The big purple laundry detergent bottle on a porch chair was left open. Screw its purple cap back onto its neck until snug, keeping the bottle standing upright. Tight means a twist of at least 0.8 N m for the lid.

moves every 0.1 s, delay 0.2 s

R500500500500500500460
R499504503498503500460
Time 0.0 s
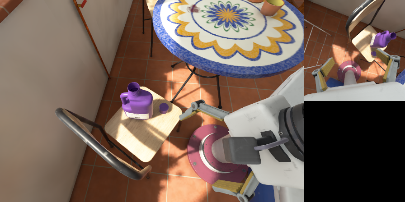C563 R525582261464593505462481590144

R499511507494508500460
R498519513489515499500
R497526517485521499460
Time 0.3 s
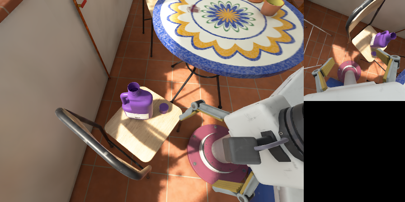C563 R525582261464593505462481591144

R496530521482527499469
R496533523479531500500
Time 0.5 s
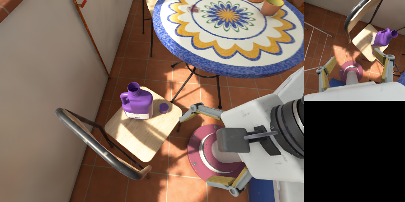C563 R525585262465594503468485593120

R498533523478533499500
R499531523477535499500
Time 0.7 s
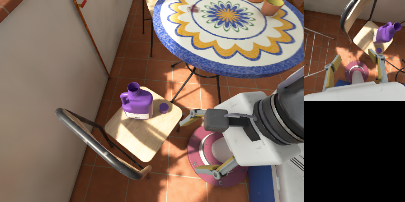C563 R524589265466594499480494598091

R499529521478535498500
R499527521478535498500
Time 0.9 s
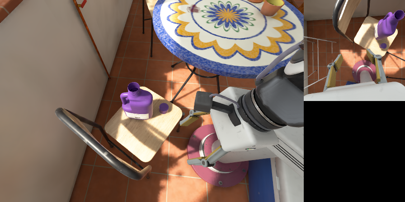C563 R524594269465594494497505600089

R500526520478536498500
R500525519478536498500
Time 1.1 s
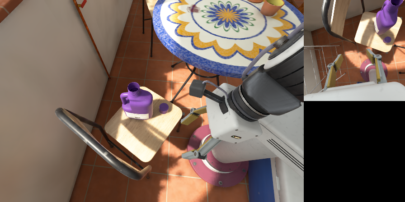C563 R524599272464593489515517597089

R500524519478536498500
R500523518479536498500
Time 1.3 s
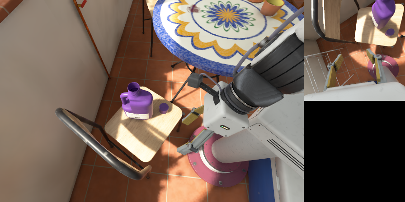C563 R524603275463592485533528590089

R500523518479536497500
R499522518480536497500
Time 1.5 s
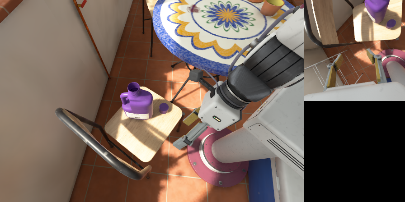C563 R524607278461590482549537579089

R499522519480536497500
R499522519480537497500
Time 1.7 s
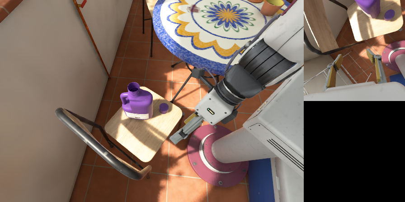C563 R524610280459589479563544563089

R500522519480537497500
R500523519480537497500
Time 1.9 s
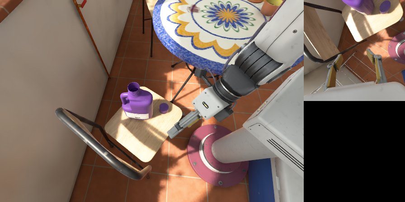C563 R523614283456587478575549545089

R500523520480537497500
R499524521480537497500
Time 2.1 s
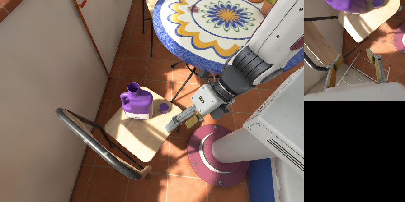C563 R523617286453585478582552524089

R499524522481537497500
R499526522481537497500
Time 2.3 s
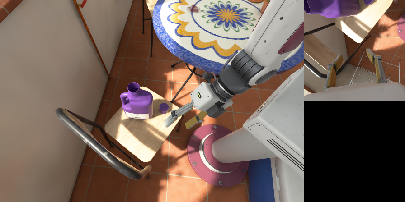C563 R523621289450584478586552502089

R500527523481537497500
R501528523481537498500
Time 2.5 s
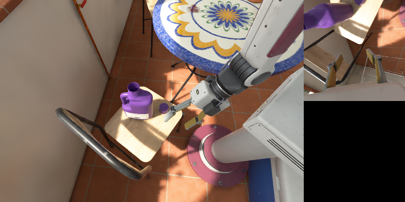C563 R523624292447582479585549480089

R501529524482537498500
R501531525482537499500
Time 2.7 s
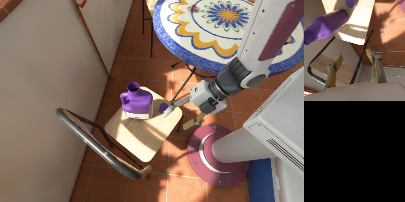C563 R523628295445581481580545459089

R501533526483537499500
R502535527483537500500
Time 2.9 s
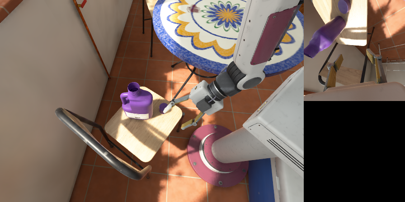C563 R523633299442580484570539440089

R503537528484537501500
R503539529484538502500
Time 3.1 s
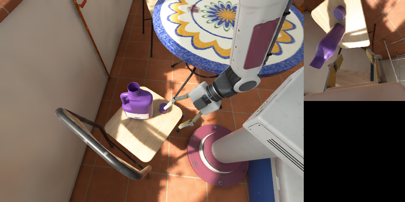C563 R523637303440579488557532424089

R503541531485538503500
R503543532486538504500
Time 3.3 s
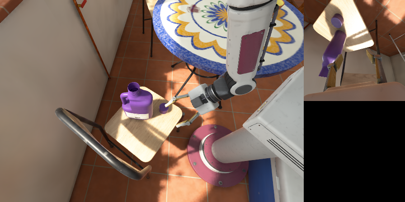C563 R524643307438578493541525412089

R504545534488537506500
R503546536490536508500
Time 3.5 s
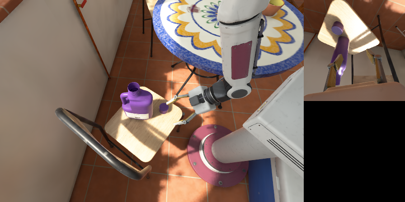C563 R524649311437577499523517404089

R502544535492533509500
R501539533495528510500
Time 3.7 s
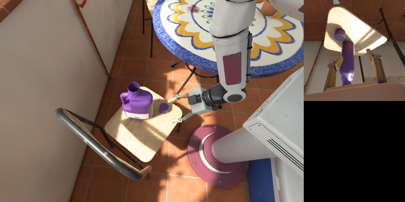C563 R524656317435576506503510401089

R500531528497522509500
R499523522499516508500
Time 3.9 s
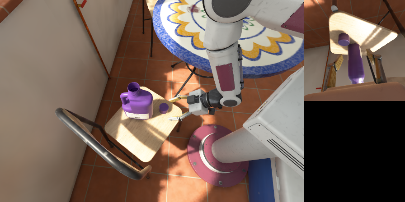C563 R525663322434573514484505401089

R499515515500510505500
R499508508500506503500
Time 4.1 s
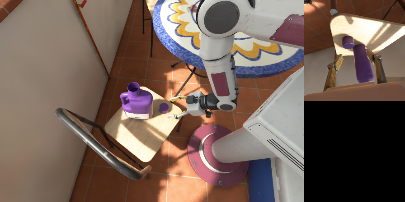C563 R525668327432570522471502404089

hold
R500501501
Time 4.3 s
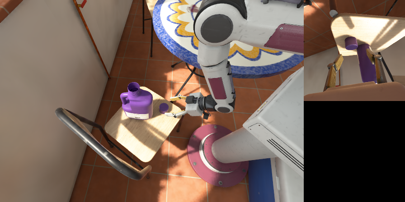C563 R525671330432568526464500407089

hold
hold
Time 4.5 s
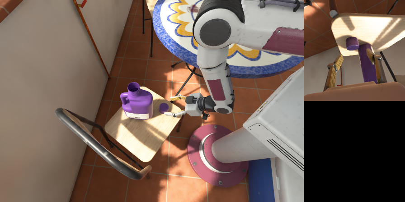C563 R525672330431567528462500407089

R498507501
R496515503
R492525505
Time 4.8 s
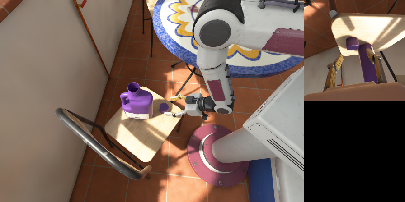C563 R525672330432567528462500407089

R489531506
R486532506
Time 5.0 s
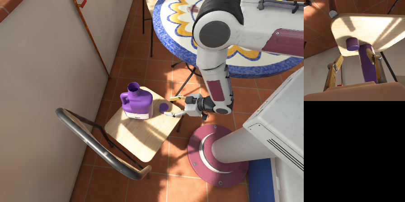C563 R524673331432567528462500407089

R485529507
R486523506
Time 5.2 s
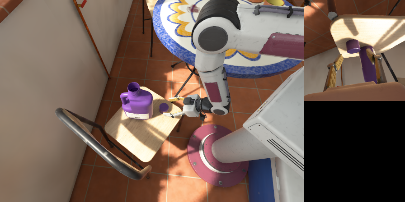C563 R523678332431567528462500407089

R488517505
R492510503
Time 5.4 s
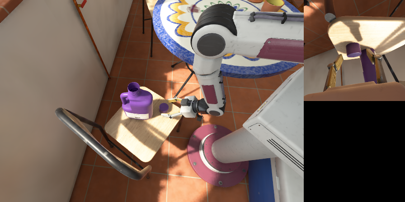C563 R520683333431567528462500407089

hold
hold
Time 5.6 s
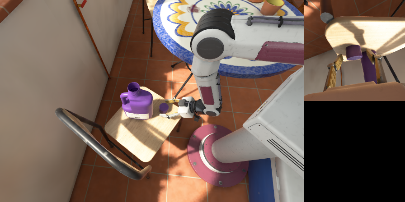C563 R518686334431567528462500407089

R500501500500500500460
R500500500500500500460
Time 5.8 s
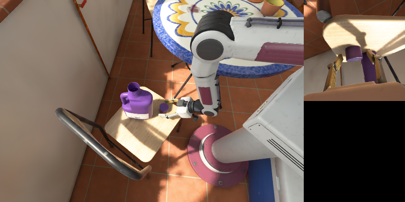C563 R517687334431567528462500407089

R500500500500500500460
R500500500500500500460
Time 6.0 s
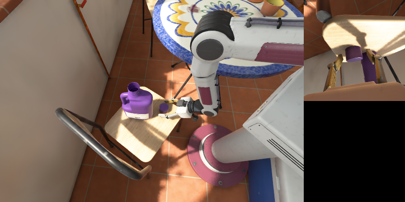C563 R517687334432567528462500407089

R500500500500500500460
R500500500500500500490
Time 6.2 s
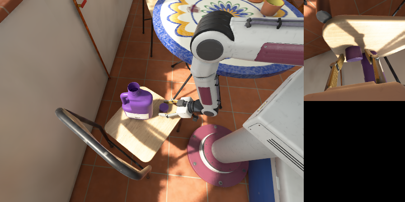C563 R517687334431567528462500407066

R500500500500500500490
R500500500500500500490
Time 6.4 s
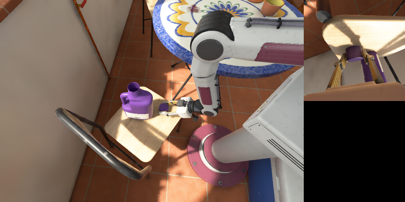C563 R517687334431567528462500407057

hold
hold
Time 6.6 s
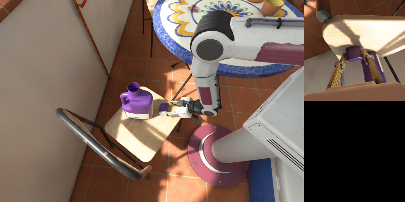C563 R517687334431567528462500407057

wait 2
R500488500
R500475500
R500458500
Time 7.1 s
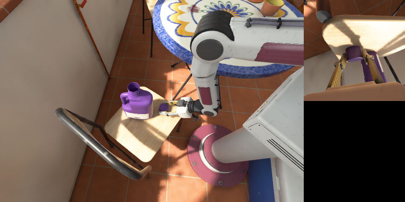C563 R517687334431567528462500407056

R499445500
R499434500500499500500
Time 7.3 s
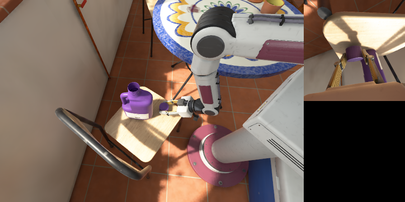C563 R517683334431567528462500407056

R498426500
R497422500
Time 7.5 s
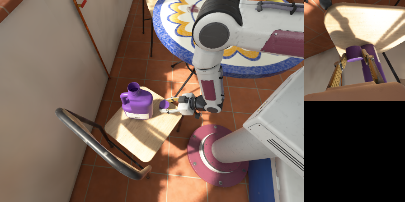C563 R517675334432567528462500407056

R495420500500499500500
R493420499
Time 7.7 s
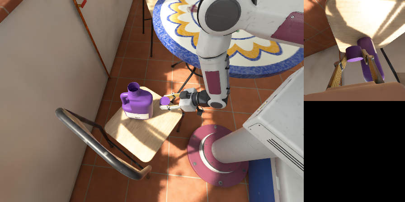C563 R517663334432568527463500407056

R490420499500498500500
R486422498
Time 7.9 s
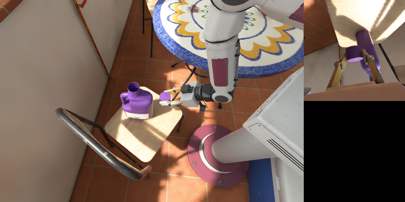C563 R516651334432568527463500407056

R481423497500497501500
R473426496500497501500
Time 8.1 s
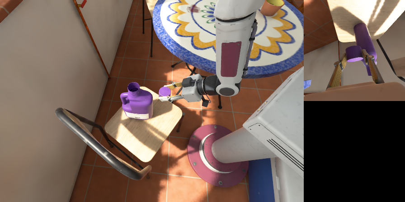C563 R515639334431568527464500407056

R464431495500496500500
R453439493500496500500
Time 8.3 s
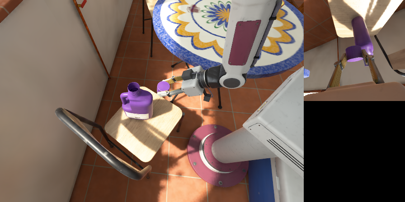C563 R512628333431568526465500406056

R443449491500495500500
R438463491500495500500
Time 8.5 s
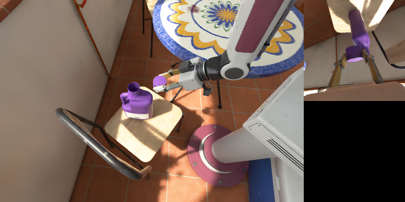C563 R507617333430567524467500406056

R438477491500495500500
R448493492
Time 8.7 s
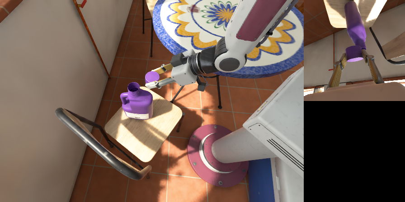C563 R498610331430568523469500405056

R460506494500497501500
R476515496
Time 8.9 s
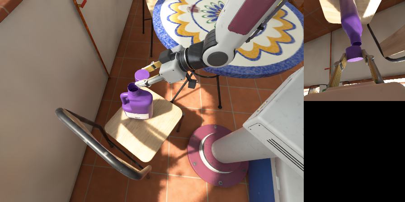C563 R488606330429568521471500404056

R488518498
R496517499
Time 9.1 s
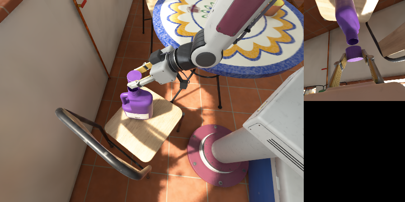C563 R482607329429568520473500404056

R499513500
R499508500
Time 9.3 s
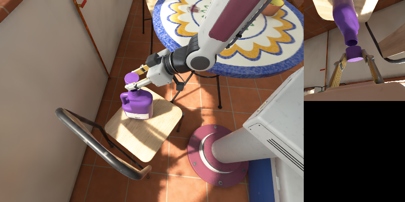C563 R481610329429567520473500404056

R500504500
hold
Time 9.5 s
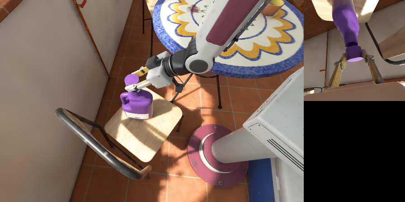C563 R480612329428567519473500404056

hold
hold
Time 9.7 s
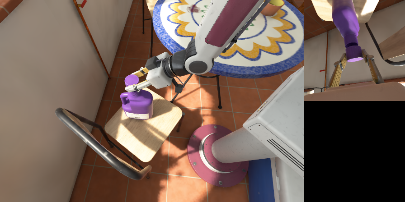C563 R480612329428567519473500404056

R500503502
R500505503
R500508504
R500510502
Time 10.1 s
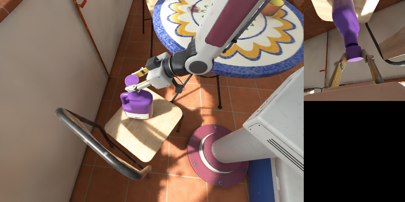C563 R480613329428567519473500404056

R500511501
R499511500
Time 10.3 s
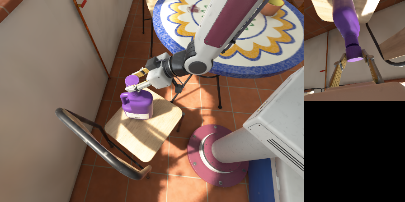C563 R480614329429567519473500404056

R500508500
hold
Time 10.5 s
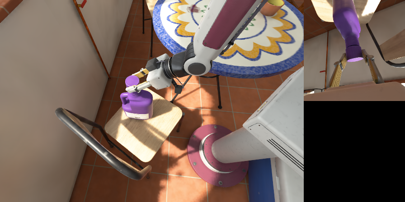C563 R480615330428567519473500404056

hold
hold
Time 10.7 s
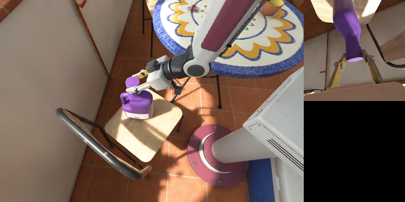C563 R480617330429567519473500404056

R500506500
R500512500
R500517500
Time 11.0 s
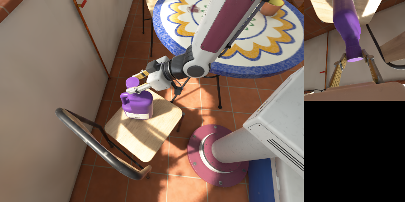C563 R480617330428567519473500404056

R500519500
R500517500
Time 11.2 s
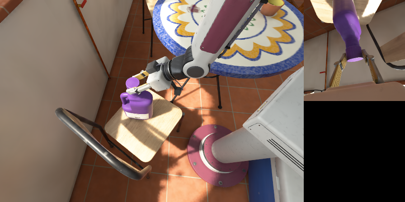C563 R480618330429567519473500404056

R500514500
R500509500
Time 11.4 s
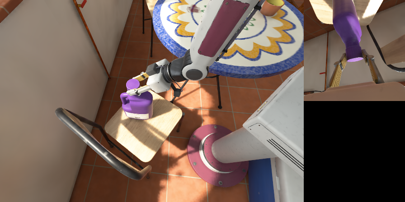C563 R480621330428567520473500404056

hold
hold
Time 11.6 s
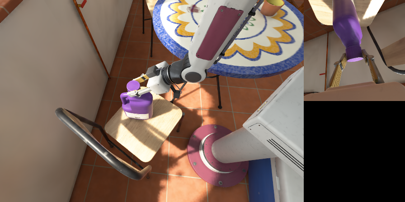C563 R480624330428567519473500404056

hold
R500502500500500499520
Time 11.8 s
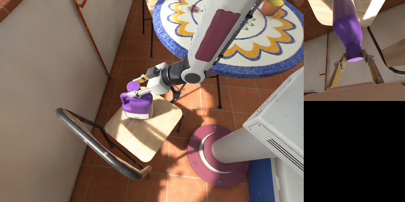C563 R480625330428567520473500404056

hold
hold
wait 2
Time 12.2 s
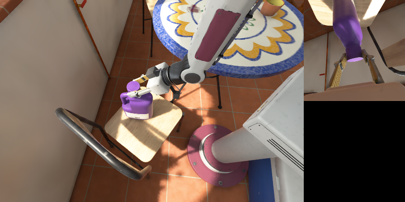C563 R480624330429567520473500404056

hold
R500499500500500499505
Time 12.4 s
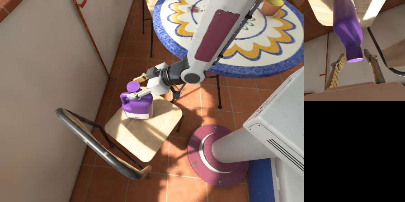C563 R480625330429568520473500404077

R500499500500499494500
R499498500500497488500
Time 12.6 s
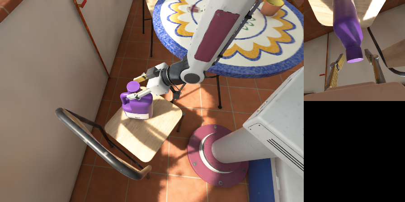C563 R480625330429568520473500404080

R499498500499495481500
R499498500499493475500
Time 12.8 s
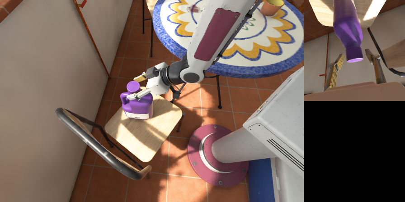C563 R480625330431569519474501403082

R499498500499492475500
R500498501499493479500
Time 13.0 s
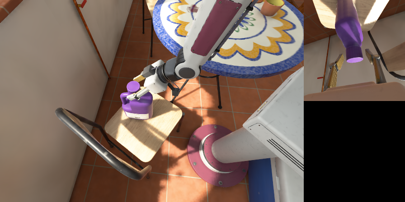C563 R480625330437576517477503403082

R501498502500494483500
R501498501500495486500
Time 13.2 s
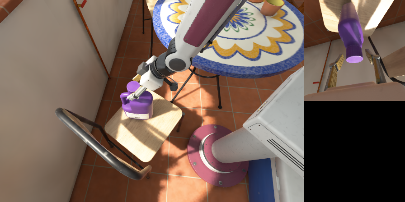C563 R480625330447584514481505402082

R499498498499495487500
R499499498498493486500
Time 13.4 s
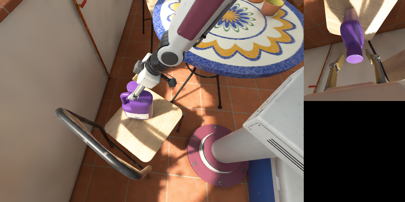C563 R480624330454588513485507401082

R499499499499488482500
R500499501500481477500
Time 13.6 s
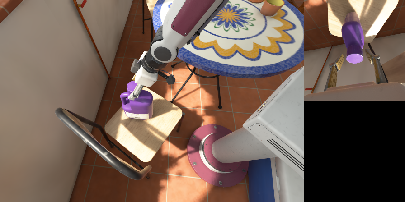C563 R480624330460591511488507401082

R499498501501471475500
R500498501501462475500
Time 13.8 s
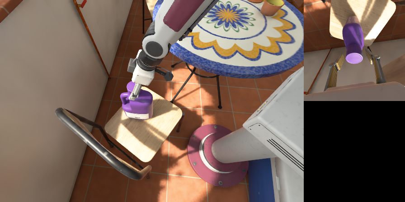C563 R480624330468594508494507400082

R500497500501454478500
R501498500501448482500
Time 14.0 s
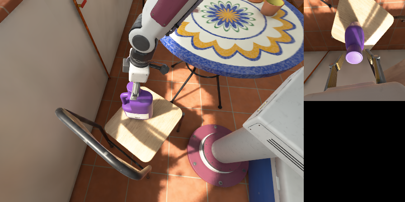C563 R479624330480598505510507401082

R501498500501444487500
R500499500501441491500
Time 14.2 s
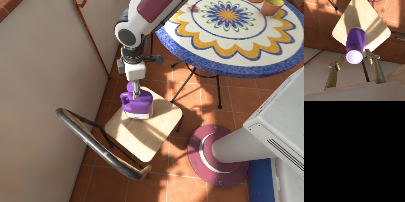C563 R479623330491600502534505406082

R500500500500440495500
R500500500500439498500
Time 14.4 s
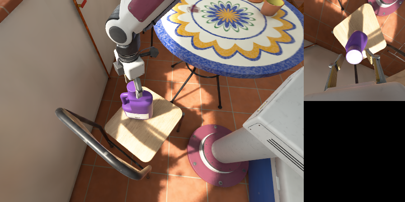C563 R479623330497600501560502420082

R500500500500438500500
R500500500500438500500
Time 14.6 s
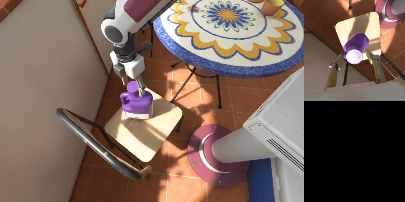C563 R479623330500600500582500443082

R500500500500438500500
R500500500500439500491
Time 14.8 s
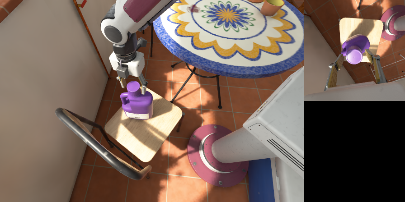C563 R479623330500600500596500472082

R500500500500442500500
R500500500500447500500
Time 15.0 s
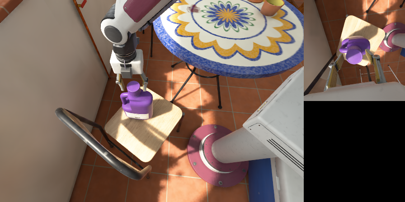C563 R479623330500600500600500504082

R500500500500458500500
R500500500500471500500
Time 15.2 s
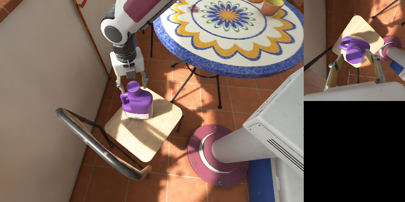C563 R479623330500600500594500534082

R500500500500483500460
R500500500500492500460
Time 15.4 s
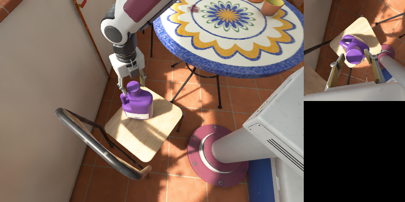C563 R479623330500600500584500555073

R500500500500497500460
R500500500500499500490
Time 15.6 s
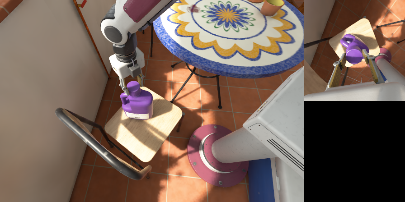C563 R479623330500600500579500562056

R500500500500500500490
R500500500500500500490
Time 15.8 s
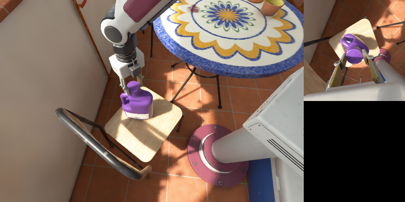C563 R479623330500600500578500563056

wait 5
R501506499500509500500
R502512499500518500500
R503513499500534500500
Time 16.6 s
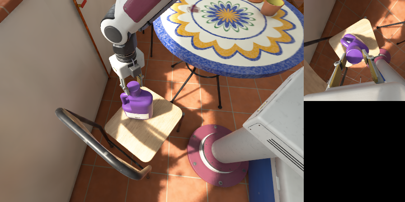C563 R479623330500600500578500563056

R503513499500546500500
R503513499500555500500
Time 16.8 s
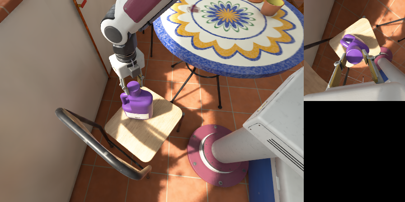C563 R479623330500600500583500555056

R503513499500559500500
R503513499500561500500
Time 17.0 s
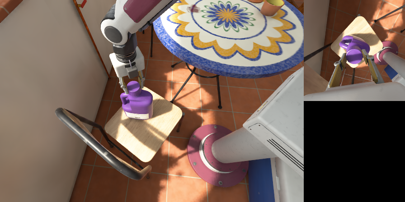C563 R479623330500600500594500534056

R503513499500562500500
R503513499500562500500
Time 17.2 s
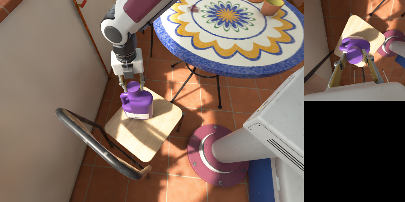C563 R479623330500600500600500504056

R503513499500562500500
R503512499500562500500
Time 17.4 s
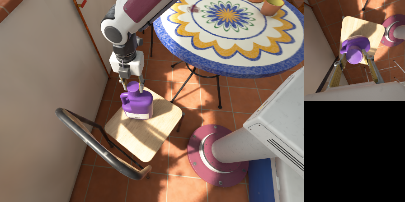C563 R479623330500600500596500473056

R503512499500563500500
R503512499500563500500
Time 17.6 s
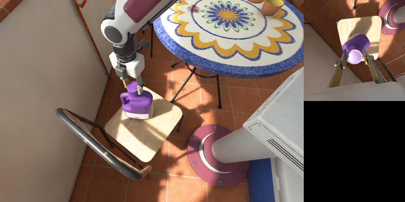C563 R479623330500600500583500444056

R503512499500562500500
R503512499500562500500
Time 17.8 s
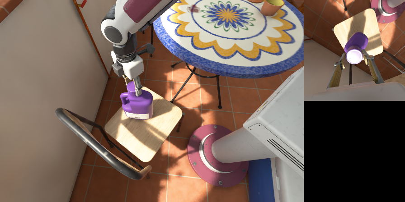C563 R479623330500600500561500420056

R503512499500562500500
R503512499500562500500
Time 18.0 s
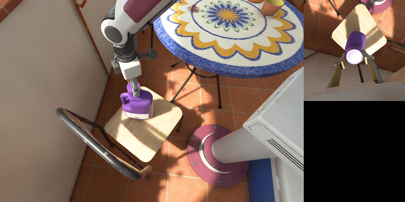C563 R479623330500600500532500405056

R503512499500562500500
R503512499500562500500
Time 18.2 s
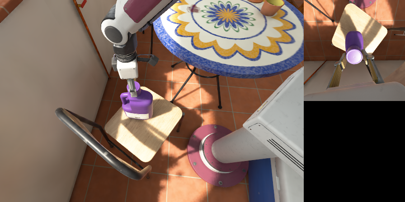C563 R479623330500600500501500400056

R503512499500562500500
R503511499500562499500
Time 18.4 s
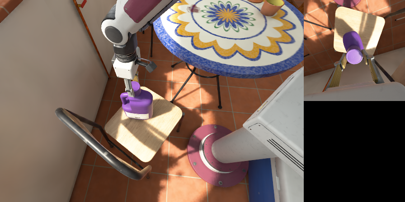C563 R479623330500600500469500405056

R503511499500562499500
R503511499500563500500
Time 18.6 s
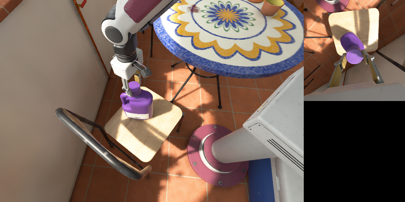C563 R479623330500600500441500419056

R503511499500563500500
R503511499500562500500
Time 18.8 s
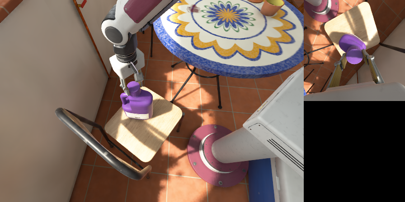C563 R479623330500600500419500442056

R503511499500559500500
R503511499500555500500
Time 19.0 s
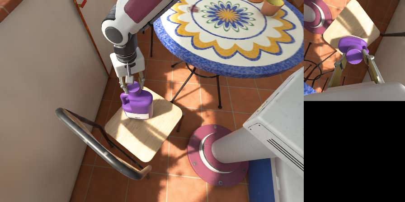C563 R479623330500600500404500471056

R503511499500543500500
R503511499500528499500
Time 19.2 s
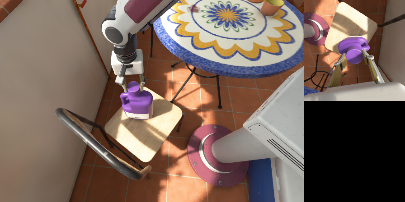C563 R479624330500600500400500501056

hold
hold
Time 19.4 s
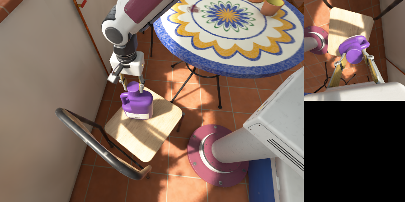C563 R479624330500600500403500524056

hold
hold
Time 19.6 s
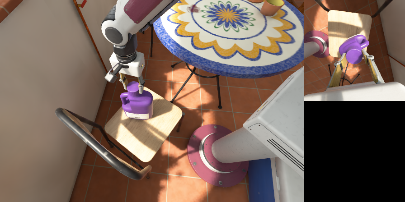C563 R479624330500600500405500531056

R503511499500501500500
R503516499500505500500
R504521499500510500500
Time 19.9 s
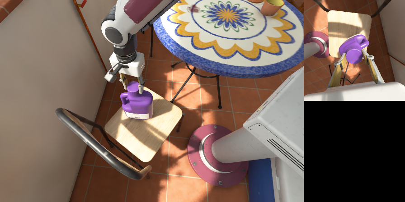C563 R479624330500600500405500532056

R504522498500513500500
R504522498500515500500
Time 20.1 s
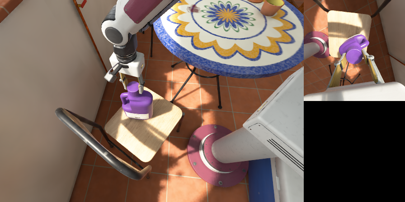C563 R479624330500600500406500533056

R504522498500515500500
R504522498500515500500
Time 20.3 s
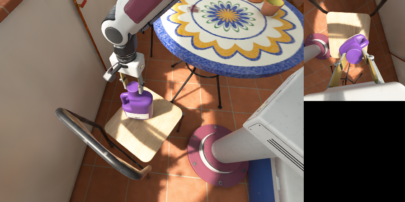C563 R479624330500600500408500539056

R504522499500516500500
R504522498500516500500
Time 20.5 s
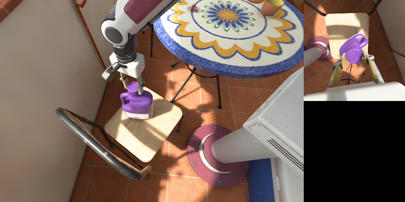C563 R479624330500600500411500545056

R504522498500517500500
R504522498500517500500
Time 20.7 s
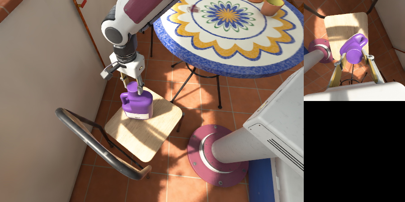C563 R479624330500600500414500551056

R504522498500515500500
R504522498500512500500
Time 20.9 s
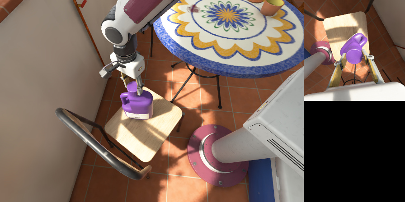C563 R479624330500600500418500557056

R504522499500510500500
R504522499500509500500
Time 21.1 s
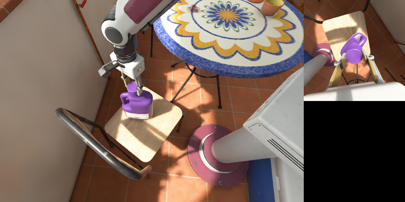C563 R479624330500600500422500562056

R504522499500509500500
R505522499500509500500
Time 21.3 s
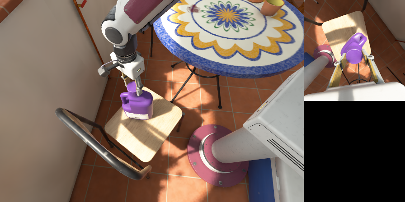C563 R479624330500600500424500565056

R500501500500499500500
hold
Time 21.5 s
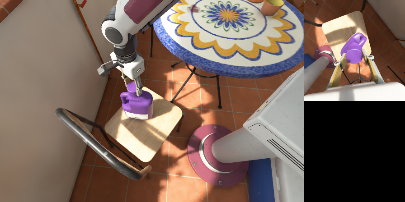C563 R479624330500600500426500567056

hold
R500501500500498500500
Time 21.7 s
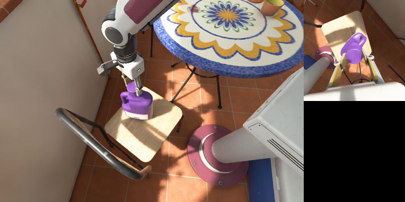C563 R479624330500600500427500569056

hold
R500501500500499500528
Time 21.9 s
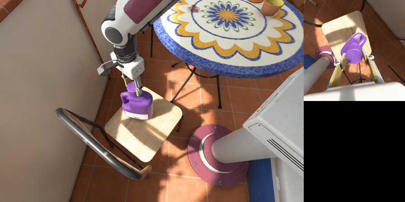C563 R479624330500600500427500568056

hold
hold
hold
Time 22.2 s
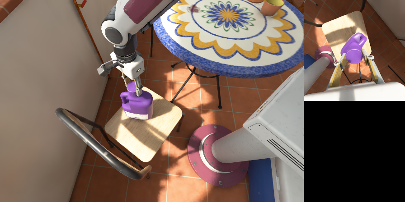C563 R479624330500600500426500568056

hold
R499499500
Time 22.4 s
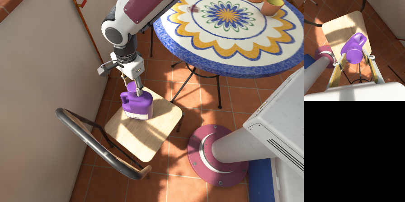C563 R479624330500600500426500567069

R499498500500500500508
R500490500500500502500
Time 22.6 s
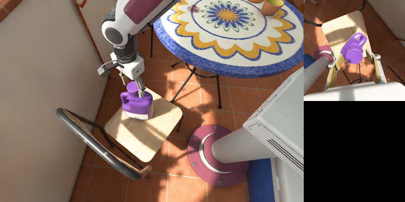C563 R479624330500600500426500567084

R502480500501500504500
R504468499503500510500
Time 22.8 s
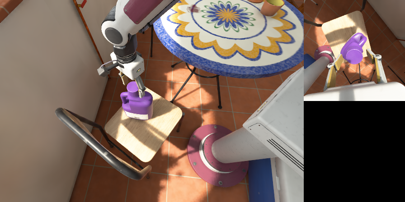C563 R479624330500600500426500567092

R507461498505500516500
R510459497506500523500
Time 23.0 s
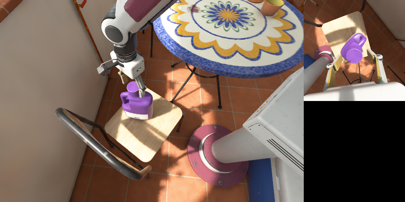C563 R479622330498600500426499567092

R512462497507500526500
R511470497506500523500
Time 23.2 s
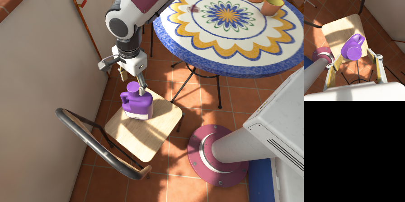C563 R480616330492600502426492567092

R509479498505500518500
R506485498503500513500
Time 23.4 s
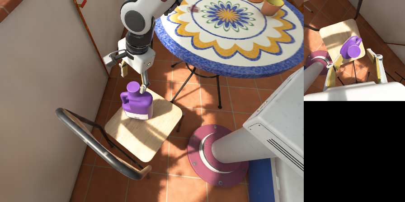C563 R481610329479598506428480566092

R505489498502499511500
R504489498502499510500
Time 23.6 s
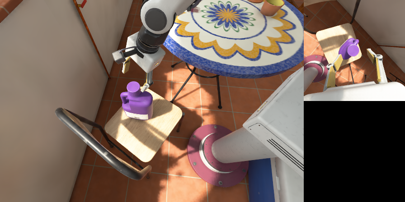C563 R483606329468594509431470566092

R505491500503500509500
R505492503504501508500
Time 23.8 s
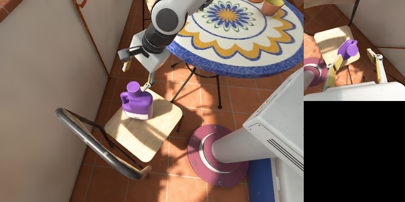C563 R484604329462592510433465565092

R504494502503501508500
R503494499502500508500
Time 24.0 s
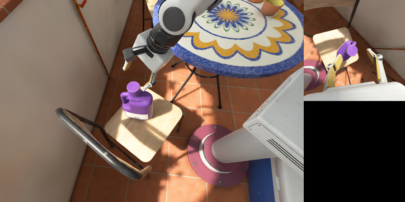C563 R485603328457590511434461564092

R502495497501499507500
R502495497501499507500
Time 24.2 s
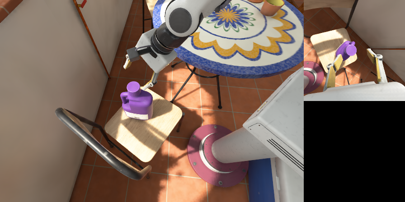C563 R485602329454588513437457564092

R502495498501500507500
R503495499501500506500
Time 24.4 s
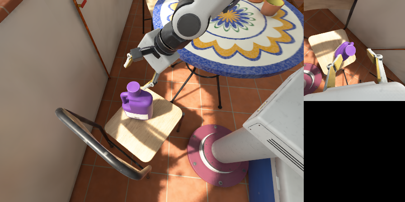C563 R486601329450586514438454563092

R503495499501500506500
R504494499502500508500
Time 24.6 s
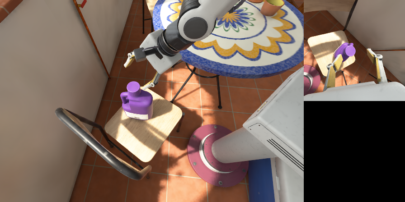C563 R486600328447584514440451563092

R505491499503500512500
R507488498504500516500
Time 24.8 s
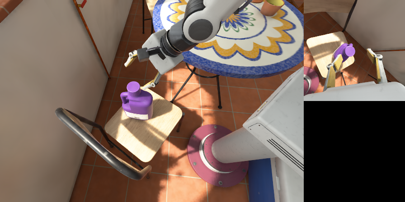C563 R486600328444582515441449563092

R508488498505500516500
R507490498504500514500
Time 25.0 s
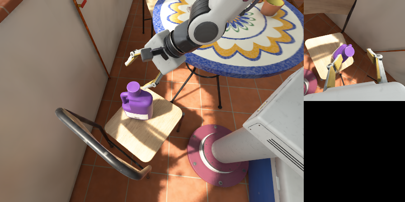C563 R487598328441579516444445562092

hold
R502497500
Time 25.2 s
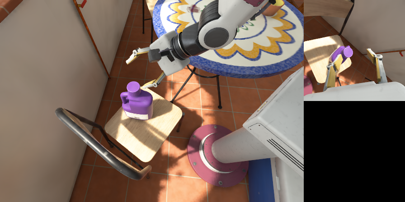C563 R488597327434573518449439561092

hold
hold
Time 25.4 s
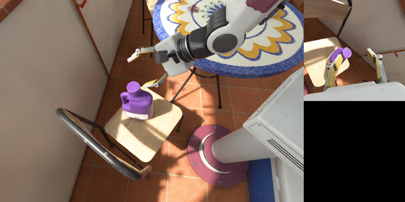C563 R489595327429568519453435559092

hold
hold
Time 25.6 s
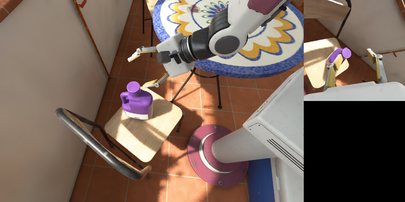C563 R489595327428567519454434559092

hold
hold
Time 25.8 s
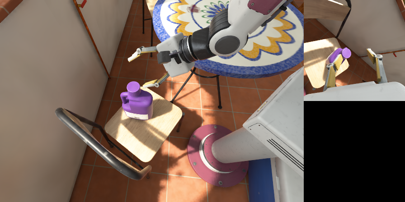C563 R489595327428567519454434559092

hold
hold
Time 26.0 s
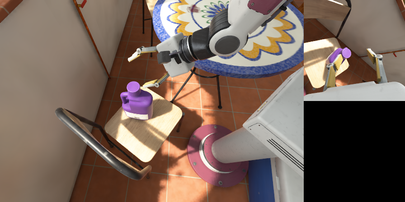C563 R489595327428567519454434559092

hold
hold
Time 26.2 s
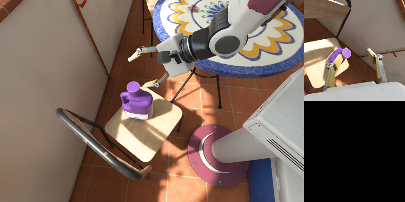C563 R489595327428567519454434559092

hold
hold
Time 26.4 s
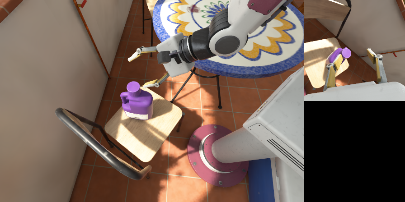C563 R489595327428567519454434559092

done
